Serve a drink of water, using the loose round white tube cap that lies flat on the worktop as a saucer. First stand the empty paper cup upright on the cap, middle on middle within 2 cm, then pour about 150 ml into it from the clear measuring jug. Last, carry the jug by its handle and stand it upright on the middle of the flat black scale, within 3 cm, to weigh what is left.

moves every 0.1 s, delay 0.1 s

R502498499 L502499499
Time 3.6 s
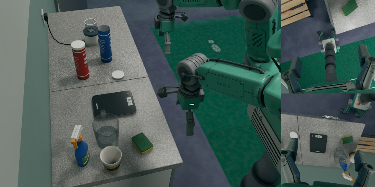C546 R530675494500600500515500401116e595598443 L542681397500600500485500599116e598605335

R501499498
R496503496500501501500
R489510493e490503504
R482518488499502502500e486504507
R475526481497504503500e482506509
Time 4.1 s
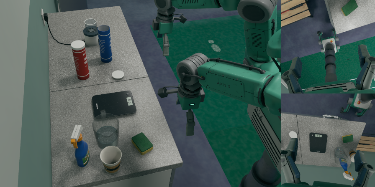C546 R527678492499600500514500401116e593599443 L542681397500600500485500599116e598605335

R470533475496506504500e478508510
R466540468495508505500e474510511 L501498499
R464546460494510505500e471512513
R464550452491512506500e469515515
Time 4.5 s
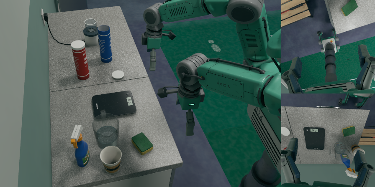C546 R512695480494600494504494400116e581603448 L542681397500600500485500599116e598605335

R465552444488515506500e467518517
R468553437486519505500e466521518
R472551431484522504500e466524519
R477546427481526503500e466526521
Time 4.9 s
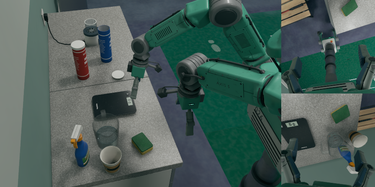C546 R497719455484596479480476405116e567612454 L542681397500600500485500599116e598605335

R481540426479529501500e467529523
R485533428478532499500e468531524
R488526432477535496500e470534524
R491517439477537494500e473534525
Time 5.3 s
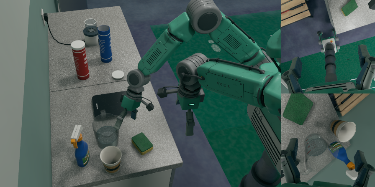C546 R489735428473589463447454429116e557621460 L542681397500600500485500599116e598605335

R493511447477538491500
R493505457478539489500
R494501466479538488500e481537526
R495498475480537487500e484535524
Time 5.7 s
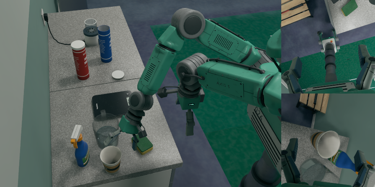C546 R485742404460580454415449486116e547635469 L542681397500600500485500599116e598605335

R495497482482535486500e487533521
R496496489484532486500e490529518
R498496495486529486500e492527516
R499495498488525487500e494523514
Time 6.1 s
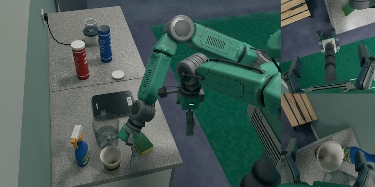C546 R482742397453577457415472544116e542648479 L542681397500600500485500599116e598605335

R500496500491521489500e496520511
R500497501493517491500e497516508
R500497502495513493500e498512506
R501497501497509496500
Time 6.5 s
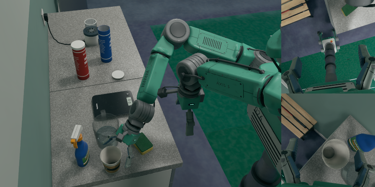C546 R481740397453579462432495573116e540656484 L542681397500600500485500599116e598605335

R502498500498504498500
hold
R501499499500500500500
hold
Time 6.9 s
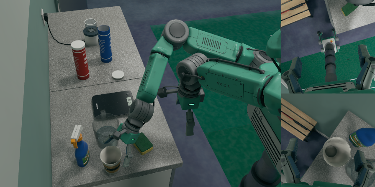C546 R481740397453580463438500578116e540658485 L542681397500600500485500599116e598605335

hold
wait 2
R503497499
hold
R503497499
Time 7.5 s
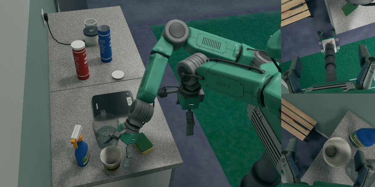C546 R481740397453580463438500578116e540658485 L542681397500600500485500599116e598605335

hold
hold
hold
R501499499500503501500 L502497494
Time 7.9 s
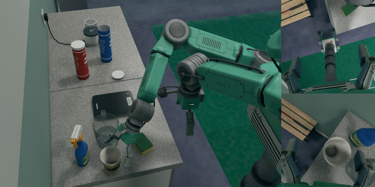C546 R482740397453580463438500578116e540657485 L542681397500600500485500599116e598605335

R501500500500508502500 L503495488
R502501500500514503500 L505492478
R502502500500520504500 L507488468
R502503499500525505500 L508485459
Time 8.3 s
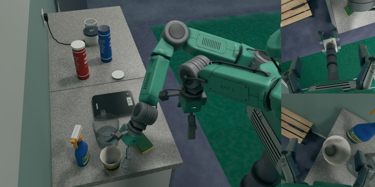C546 R481741398446579471451499587116e539658484 L543679390500600500485500599116e600603331

R502503500500528506500 L508484455
R502503501500529506500 L508485458e510496468
R502504502500530506500 L507487465e508498473
R501504502500530506500 L505491476e504499483
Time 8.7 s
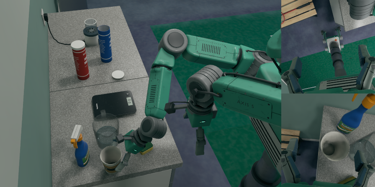C546 R482743398432574496491497600116e537661474 L546673372500600501485499599116e607600317

R502504503500529506500 L503494486
R502504504500529506500 L502497494
R502506504501529506500
R497515506501524505500
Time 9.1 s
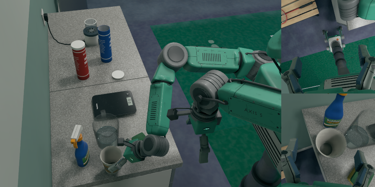C546 R482745400431568527535498594116e536666459 L547671366500600500485500599116e609599311

R491524509500517504500
R487528512500509502500
R487527511500503501500
R490521509
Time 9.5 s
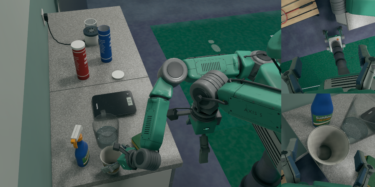C546 R477756403436564543555499583116e537677450 L546671366500600500485500599116e609599311

R493514506
R497506503
hold
hold
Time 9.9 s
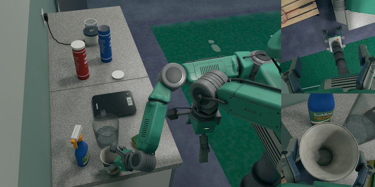C546 R474762405436564542555500583116e537682449 L546671367500600500485500599116e609599311

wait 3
R501498501 L502498500
L502497500
R501498501
hold
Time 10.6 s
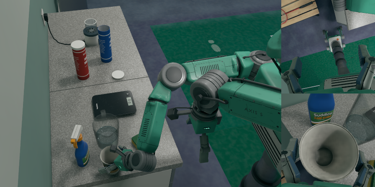C546 R474762405436564542555500584116e537682450 L547671367500600500485500599116e609599311

hold
R501498500500500500462
hold
hold
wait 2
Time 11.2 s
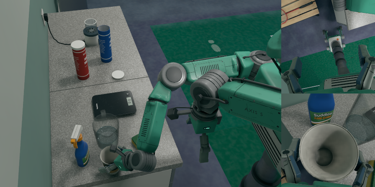C546 R474762405436564542555500584101e537682450 L547671367500600500485500599116e609599311

hold
R501498501
R501494501
R501487501
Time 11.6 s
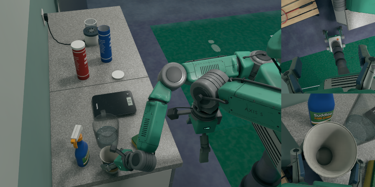C546 R474762405436564542555500584079e537682450 L547671366500600500485500599116e609599311

R501477500
R501471500
R501475501
R501483501
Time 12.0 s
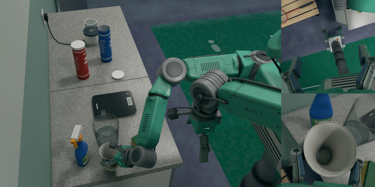C546 R474753405436564542555500584079e536676451 L547671367500600500485500599116e609599311

R501491500
hold
hold
hold
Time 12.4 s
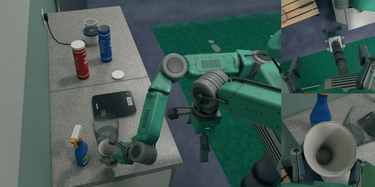C546 R474749405436564542555500584079e536674452 L547671367500600500485500599116e609599311

R506497503
R512495506
R522492511
R531490517500501500500
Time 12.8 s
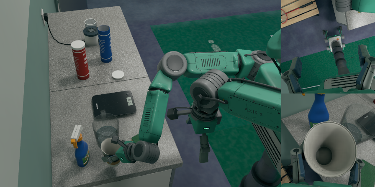C546 R479748408436564542555500584079e536671456 L547671366500600500485500599116e609599311

R536487525
R538486532500502500500
R535486539500503500500
R530487544
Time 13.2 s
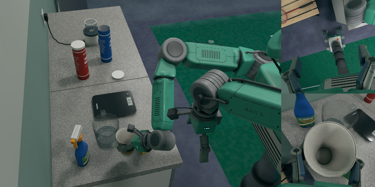C546 R493743418436564543556500583079e536665465 L547671366500600500485500599116e609599311

R522489549500503499500
R514491552501504499500
R506493553501504500500e511495546
R500494554500504500500
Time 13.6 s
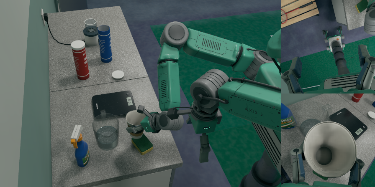C546 R501739440438564545559500581079e539659484 L547671367500600500485500599116e609599311

R496494553500504500500
R494494553501504500500 L502498500
R494495553501504500500
R493495552500504500500
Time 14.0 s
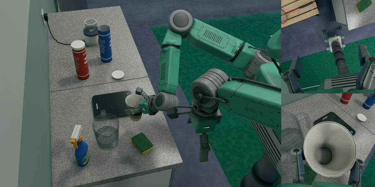C546 R498738464441564549564500577079e546657504 L547671367500600500485500599116e609599311

R493495551500504500500
R493495551501504500500
R494494552501504500500
R494494552500503500500
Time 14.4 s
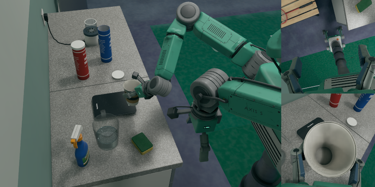C546 R495736487444564552568500573079e557657521 L547671367500600500485500599116e609599311

R493495551500503501500
R493496551500504501500
R491498551501504500500
R489500551501503500500
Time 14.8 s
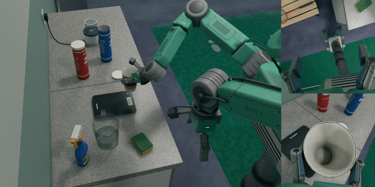C546 R491735510447565555572500570079e569660535 L547671367500600500485500599116e609599311

R488502550500503501500
R487505549500503501500
R485509548501503500500
R483511547501503500500
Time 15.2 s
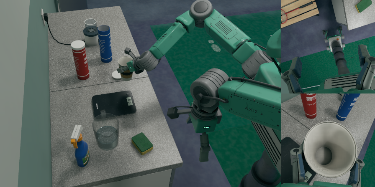C546 R485738533449564557575500566079e576664541 L547671367500600500485500599116e609599311

R481513544500502501500
R480515542500502501500
R481515536
R484513529500501500500
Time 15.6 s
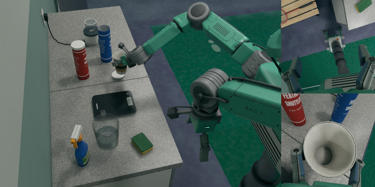C546 R475746555451564559577500563079e573668540 L547671367500600500485500599116e609599311

R489509519500501500500
R494505510
R498501503
R500498499
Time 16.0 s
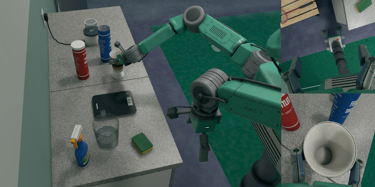C546 R471750561452564560578500563079e570670538 L547671367500600500485500599116e609599311

hold
hold
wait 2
R502498498
hold
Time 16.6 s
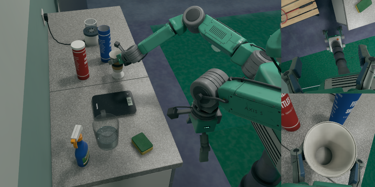C546 R471750561452564560578500563079e569670538 L547671367500600500485500599116e610599310

R502497498
hold
hold
hold
R502503500
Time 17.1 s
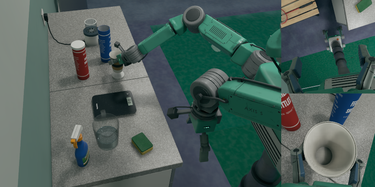C546 R471750560452564560578500563079e570670538 L547671367500600500485500599116e609599310

R502508500
R502512499
R502514499
R501513499
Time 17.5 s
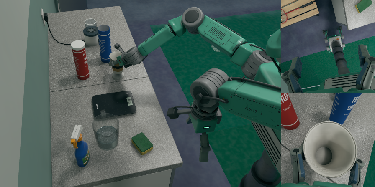C546 R471754560452564560578500563079e568672537 L547671367500600500485500599116e609599311

R501509499
R502503498
R502500499
R502499500
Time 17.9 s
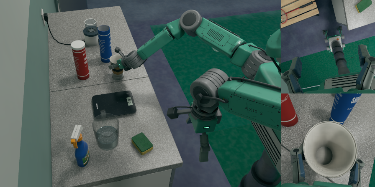C546 R471758560452564560578500563079e567674536 L547671367500600500485500599116e609599311

hold
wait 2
R502498499500500500537
hold
hold
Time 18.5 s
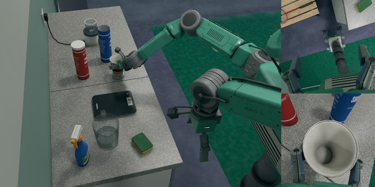C546 R471759560452564560578500563080e567674536 L547671367500600500485500599116e609599311

hold
R501497499
hold
R502496498
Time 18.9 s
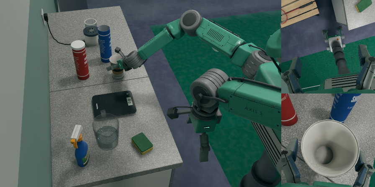C546 R471759561452564560578500563115e567674536 L547671367500600500485500599116e609599311

R504494495
R508489492
R511483487
R514477483
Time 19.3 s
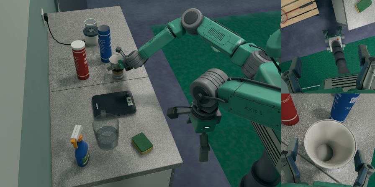C546 R473756558452564560578500563115e568673537 L547671367500600500485500599116e609599311

R517472480
R517471480
R515474483
R511480487
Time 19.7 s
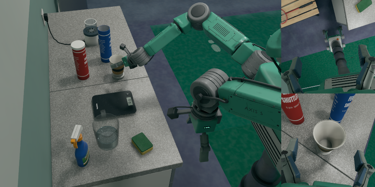C546 R480744549452564559578500563115e577667542 L547671367500600500485500599116e609599310

R507487492
R505492496
R503496498
hold
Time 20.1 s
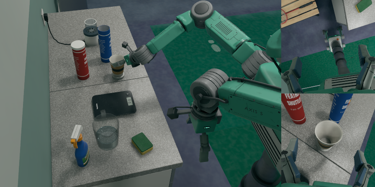C546 R482741547452564560578500563115e579667543 L547671367500600500485500599116e609599311

hold
hold
R502498492501498502460
R503499484502494504460
R504501471503488507460
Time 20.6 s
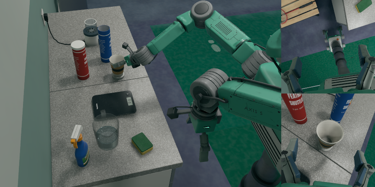C546 R482741544448562558575501566115e579667544 L547671367500600500485500599116e609599311

R504502459503483510500
R505504447504479513500
R506505440505476515460
R507505436505474516462
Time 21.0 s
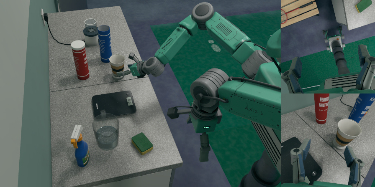C546 R484743526426550545555507583067e581670545 L547671367500600500485500599116e609599311

R507505435505473516500
R507505435505473516500
R507505436505473516500
R507505435505473516500
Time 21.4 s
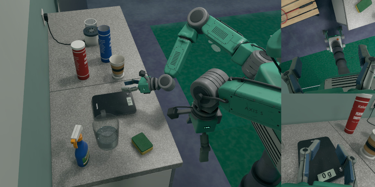C546 R487746498405527514517509598040e576675543 L547671367500600500485500599116e609599311

R506506437505474516500
R501509445504478514500
R496512456503483511500
R492512473502490506500
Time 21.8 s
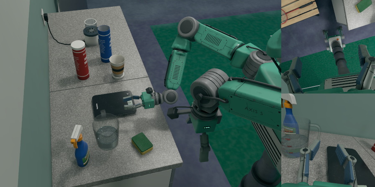C546 R487751471402504478478502598040e562683532 L547671367500600500485500599116e609599311

R492510489
R495504497
hold
R501498500
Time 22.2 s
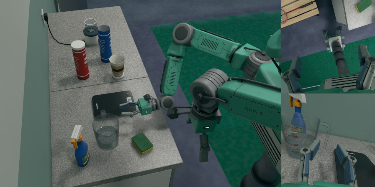C546 R485754468403503475475501597040e559685529 L547671367500600500485500599116e609599311

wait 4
R501498500
hold
hold
hold
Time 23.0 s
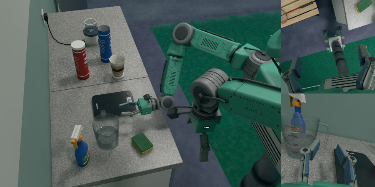C546 R485754468403503475475501597040e559685529 L547671367500600500485500599116e609599311

R496498498
R490499496
R483499494
R477499493
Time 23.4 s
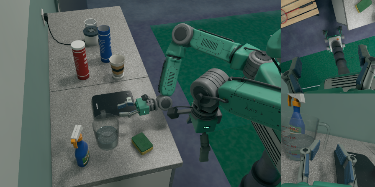C546 R481754467403503475475501597040e558685527 L547671367500600500485500599116e609599311

R475499492501500500500
R475500492
R474499492
R476499493
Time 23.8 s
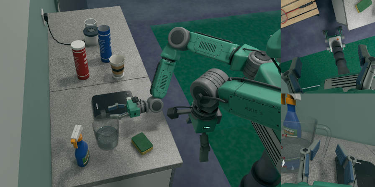C546 R469755464403503475475500597040e553686521 L547671367500600500485500599116e609599311

R482499494
R488499496
R495498498
hold
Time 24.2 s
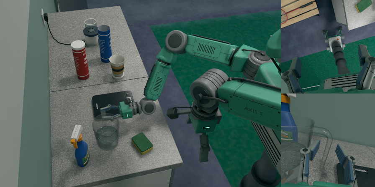C546 R462755462403503475475500597040e550687516 L547671367500600500485500599116e609599311

hold
R501498499500499500460
R501498499
hold
hold
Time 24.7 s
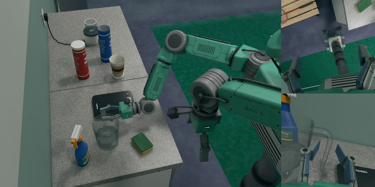C546 R461755462403503474474500597040e550687516 L547671367500600500485500599116e609599311

hold
hold
hold
hold
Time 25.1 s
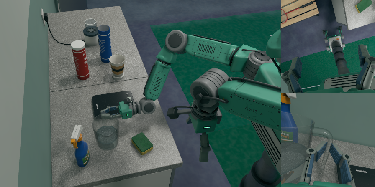C546 R462755462403503474474501597010e550687516 L547671367500600500485500599116e609599311

hold
R501495500
R501491500
R501483500500501500500
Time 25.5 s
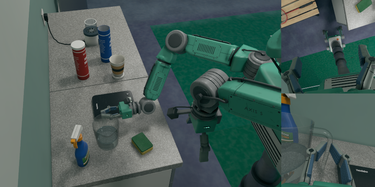C546 R462755462403503474474501597010e550687516 L547671367500600500485500599116e609599311

R501476499498500500500
R501470498495500500500
R502471498
R502477498496500500500
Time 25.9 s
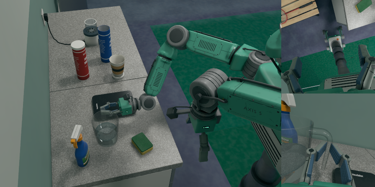C546 R461748463403504475475501597009e552682519 L546671367500600500485500599116e609599311

R501486499
R501492499
R501495499498500500500
hold
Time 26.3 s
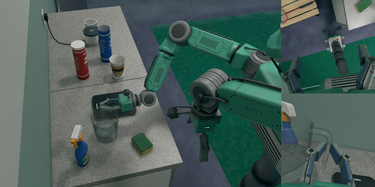C546 R461742462403503475475503597009e553679521 L547671367500600500485500599116e610599311

R502497499497500500500
hold
hold
hold
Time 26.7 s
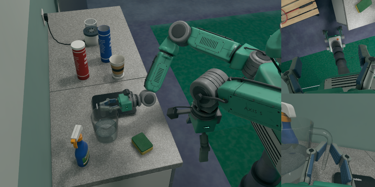C546 R461742463403503475475504597009e553679521 L547671367500600500485500599116e610599311

R502496498
R504495500498501499500
R508494504498503499500
R516492512498505500500
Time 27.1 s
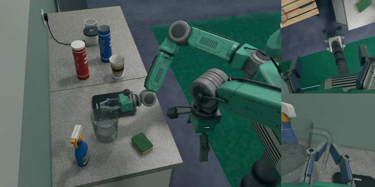C546 R462742463403504475475504597009e553679521 L547671367500600500485500599116e610599311

R525490521499509500500
R532487529500512499500
R537484533500514499500
R539484537500516499500
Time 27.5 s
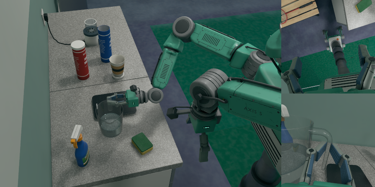C546 R471739472401505488488503599010e559677529 L547671367500600500485500599116e610599311

R539485539500517499500
R536485541501518500500
R534485544501518500500
R531487546501518500500
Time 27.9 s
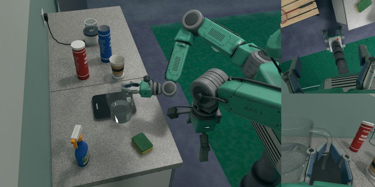C546 R487733489401507513513499599010e571675540 L547671367500600500485500599116e609599311

R528488548501519500500
R524489551501519500500
R520490553501519500500
R518490553501519501500
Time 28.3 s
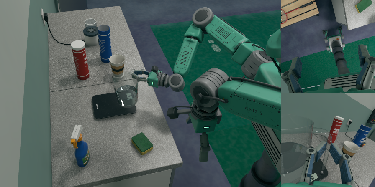C546 R499730510409508540540495592010e585677548 L547671367500600500485500599116e609599311

R517490553501518501500
R518490552501517500500
R519489552502516500500
R520488550502515501500
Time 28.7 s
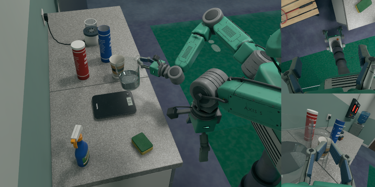C546 R506727534423508563562491578010e599682554 L547671367500600500485500599116e609599311

R520488549501514501500
R520488548501514501500
R521488548502513501500
R520489547503513500500
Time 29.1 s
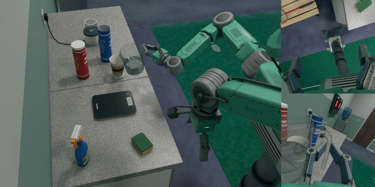C546 R514724557439507579578487562010e614688557 L547671367500600500485500599116e609599310

R519492546503513497500
R515496539505511494500
R509502529507508491500
R503507517507506489500
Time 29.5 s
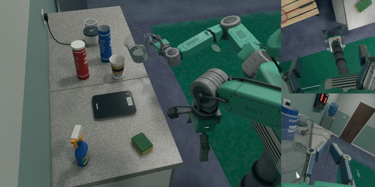C546 R521722577455506589586478545010e622693557 L547671367500600500485500599116e609599310

R499509505506503489500
R497507498505500491500
R498504497503500494500
R500500497501500498500
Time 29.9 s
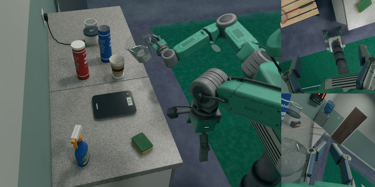C546 R521727582460504592583458538010e616689557 L546671367500600500485500599116e609599310

hold
R501497498
R501496499501500502500
hold
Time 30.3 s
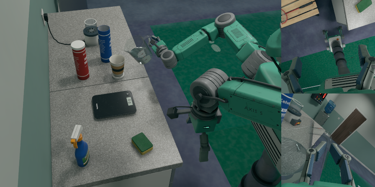C546 R520728581461504592581455537010e614689557 L547671367500600500485500599116e609599310

R502496499501500502500
hold
hold
hold
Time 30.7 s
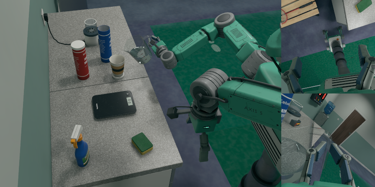C546 R520728582461503592582455537010e614688557 L547671367500600500485500599116e609599310

R502496498500500502500
R502495497
hold
hold
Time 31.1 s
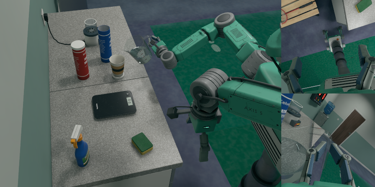C546 R520728581461503592582455536010e614688557 L547671367500600500485500599116e609599310

hold
R498493497501500498500
R495489494503500494500
R490486491504500491500
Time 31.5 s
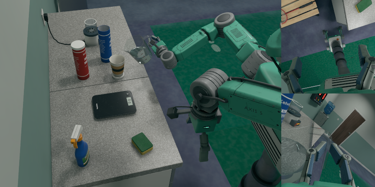C546 R520727581461503592581453536010e614688557 L547671367500600500485500599116e609599310

R487485490504500490500
R485484490505501489500
R485485490505500489500
R485484490505500489500
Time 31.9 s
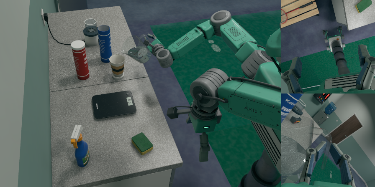C546 R514722578462504592571438532010e607685556 L547671367500600500485500599116e609599310

R487483492505500489500
R490483494505500491500
R493485495504499492500
R494486495504499493500
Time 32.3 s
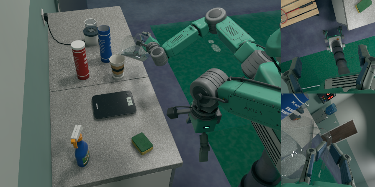C546 R508717575463504593559424527010e600681554 L547671367500600500485500599116e609599310

R495488496503500494500
R496489496503500495500
R496489496503500496500
R497491496502500497500
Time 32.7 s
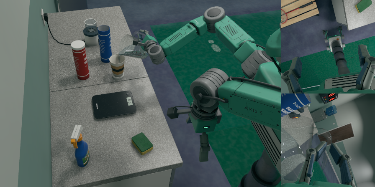C546 R504713573463504593550416523009e597679553 L547671367500600500485500599116e609599310

R499493497501500498500
R500494498501500499500
hold
hold
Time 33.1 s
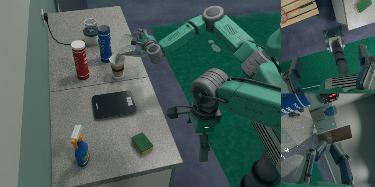C546 R503711573463503593546414521009e596678553 L547671367500600500485500599116e609599310

hold
hold
hold
hold
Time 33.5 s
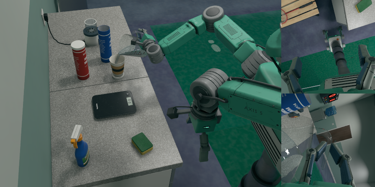C546 R503711573463503593546414521009e596678553 L547671367500600500485500599116e609599310

hold
hold
hold
hold
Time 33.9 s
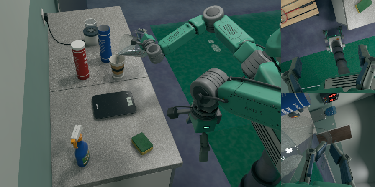C546 R503711573463503593546414521009e596678553 L547671367500600500485500599116e609599310

hold
hold
hold
hold
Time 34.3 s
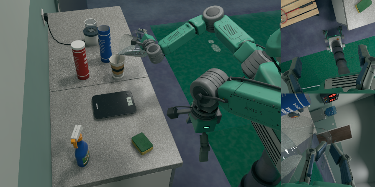C546 R503711573463503593546414521009e596678553 L547671367500600500485500599116e609599310

hold
hold
R503497499
R506501500499500503500
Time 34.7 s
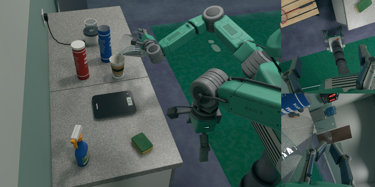C546 R503711573463503593546414521009e596678553 L547671367500600500485500599116e609599310

R510505502497500507500
R513510504496500511500
R516513505495500514500
R518514505494500516500
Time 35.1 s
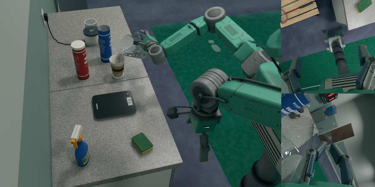C546 R506715574463504593554420525009e599680554 L547671367500600500485500599116e609599310

R520514506494500516500
R522513507494501515500
R522513507493501515500
R519512506494500514500
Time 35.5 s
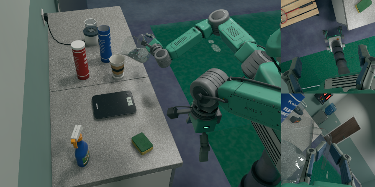C546 R514722577462504592571437532009e606684556 L547671367500600500485500599116e609599310

R516510505495500513500
R512507503496500511500
R509504502497500508500
hold
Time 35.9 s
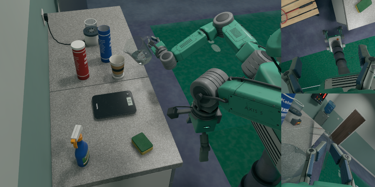C546 R520728580461504592581455536009e613688557 L547671367500600500485500599116e609599310

R503498499
hold
hold
R501496498500500502500
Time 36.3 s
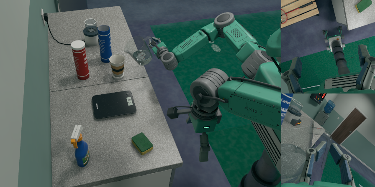C546 R521729580461504592582457537009e614688557 L547671367500600500485500599116e609599310

hold
R502496499
hold
hold
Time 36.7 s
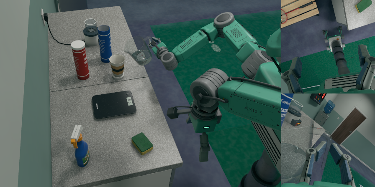C546 R521729580461504592583458537009e613688557 L547671367500600500485500599116e609599310

hold
R502494499499500503500
R503491499498500505500
R505487499497500508500
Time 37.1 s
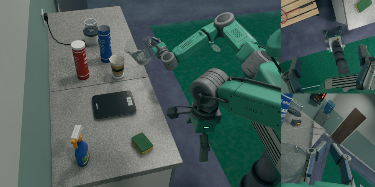C546 R521729580461504592583459537009e614689557 L547671367500600500485500599116e609599310

R506485497496499511500
R504484491494497514500
R501486483493495514500
R495491471494492512500
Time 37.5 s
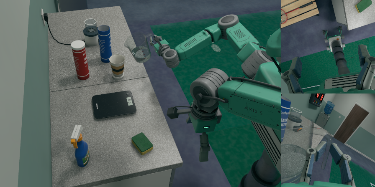C546 R523724579458505591587474541009e620692557 L547671367500600500485500599116e609599310

R490498461495489510500e491494500
R486505455495487508500
R483509453496487505500
R482513453497487504500
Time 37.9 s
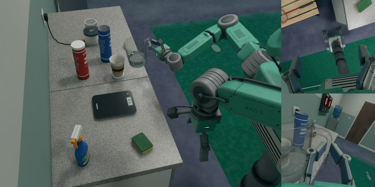C546 R518724564444505583582490556009e617690557 L547671367500600500485500599116e609599310

R481515454497486504500
R480519458497486503500
R477521462497486503500
R470519465497486503500e453489484
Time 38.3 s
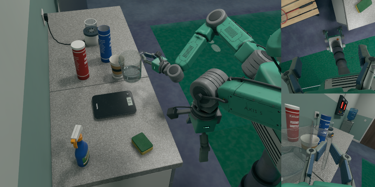C546 R509732544428505569569496572009e600682554 L547671367500600500485500599116e609599310

R465515467496486503500
R462510468496485503500
R461506469496485504500
R466503473496486503500
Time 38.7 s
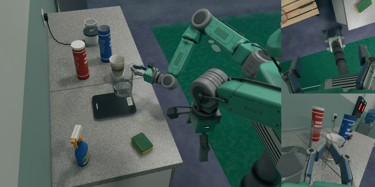C546 R494741530415504552552501585009e581678546 L546671367500600500485500599116e609599311

R472501478497488502500
R481498485498492502500
R489497491498496502500
R496496496
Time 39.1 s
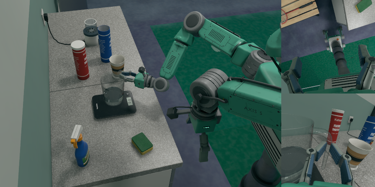C546 R480743519407503535536505593009e572678540 L547671367500600500485500599116e609599311

hold
hold
R502497499498500501500
R502497499
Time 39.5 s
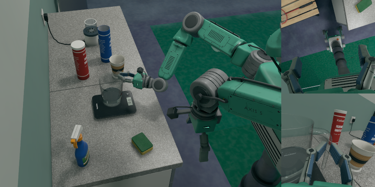C546 R479743519406503535535506593009e571678540 L547671367500600500485500599116e609599311

hold
hold
hold
R502500499
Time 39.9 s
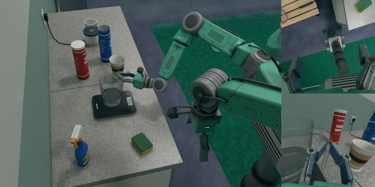C546 R479743519406504535535506593009e572678540 L547671367500600500485500599116e609599311

R502505499
R502510499
R503511500
R503510500
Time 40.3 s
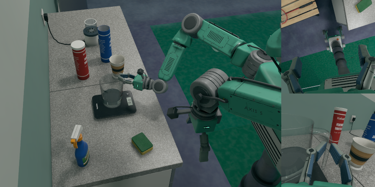C546 R480747519406504535535507593009e570680539 L547671367500600500485500599116e609599311

R502507499
R502502499
hold
hold
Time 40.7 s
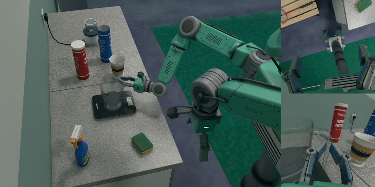C546 R480751519406504535535507593009e568682537 L547671367500600500485500599116e609599311

hold
hold
R502498499501499500531
hold
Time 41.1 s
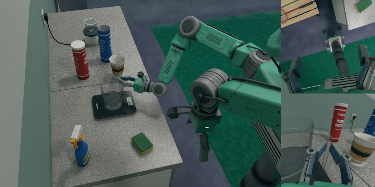C546 R480751519406504535535507593009e568682537 L547671367500600500485500599116e609599311

hold
hold
hold
hold
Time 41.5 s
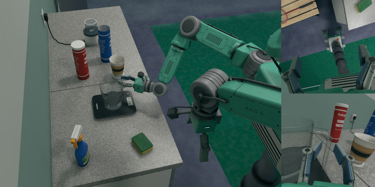C546 R480751519406503534534506594040e568682537 L547671367500600500485500599116e609599311

hold
R505498497
R512497495
R521497492
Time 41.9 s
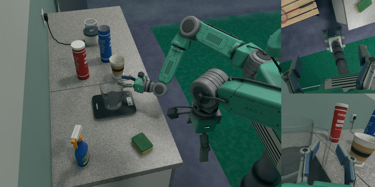C546 R481751519406503534534506594041e568682537 L547671367500600500485500599116e609599311

R529495488
R536490486
R538485486
R534481487
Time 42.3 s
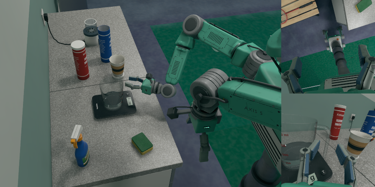C546 R495749514406504534534506594041e575681543 L547671367500600500485500599116e609599311

R528479488
R520484492
R512489495
R506494497
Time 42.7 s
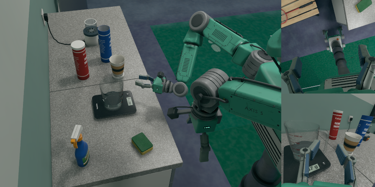C546 R505742510406504534534506594041e581680546 L547671367500600500485500599116e609599311

hold
hold
hold
hold
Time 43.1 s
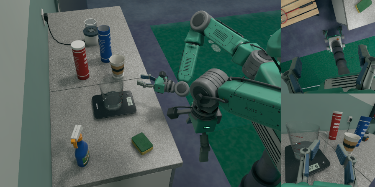C546 R506741510406503534534506594041e582680547 L547671367500600500485500599116e609599311

hold
hold
R501499500
hold
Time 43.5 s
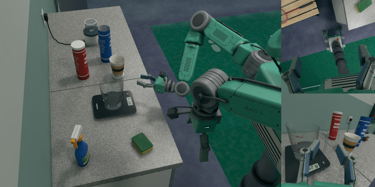C546 R506741510406503534534506594041e582680547 L547671367500600500485500599116e609599311

hold
R501498499
hold
hold
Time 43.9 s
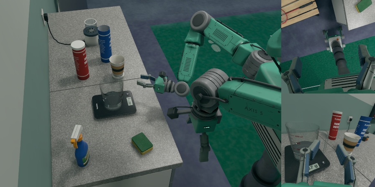C546 R506741510406503534534506594041e582680546 L547671367500600500485500599116e609599311

hold
hold
hold
hold
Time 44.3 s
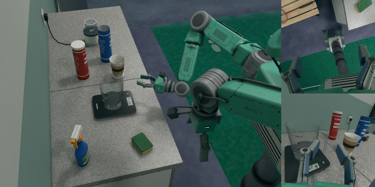C546 R506741510406503534534506594041e582680546 L547671367500600500485500599116e609599311

hold
hold
hold
hold
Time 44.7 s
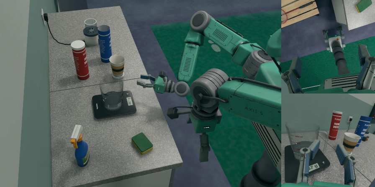C546 R506741510406503534534506594041e582680546 L547671367500600500485500599116e609599311

hold
hold
hold
hold
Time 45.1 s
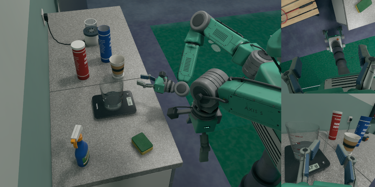C546 R506741510406503534534506594041e582680546 L547671367500600500485500599116e609599311

done
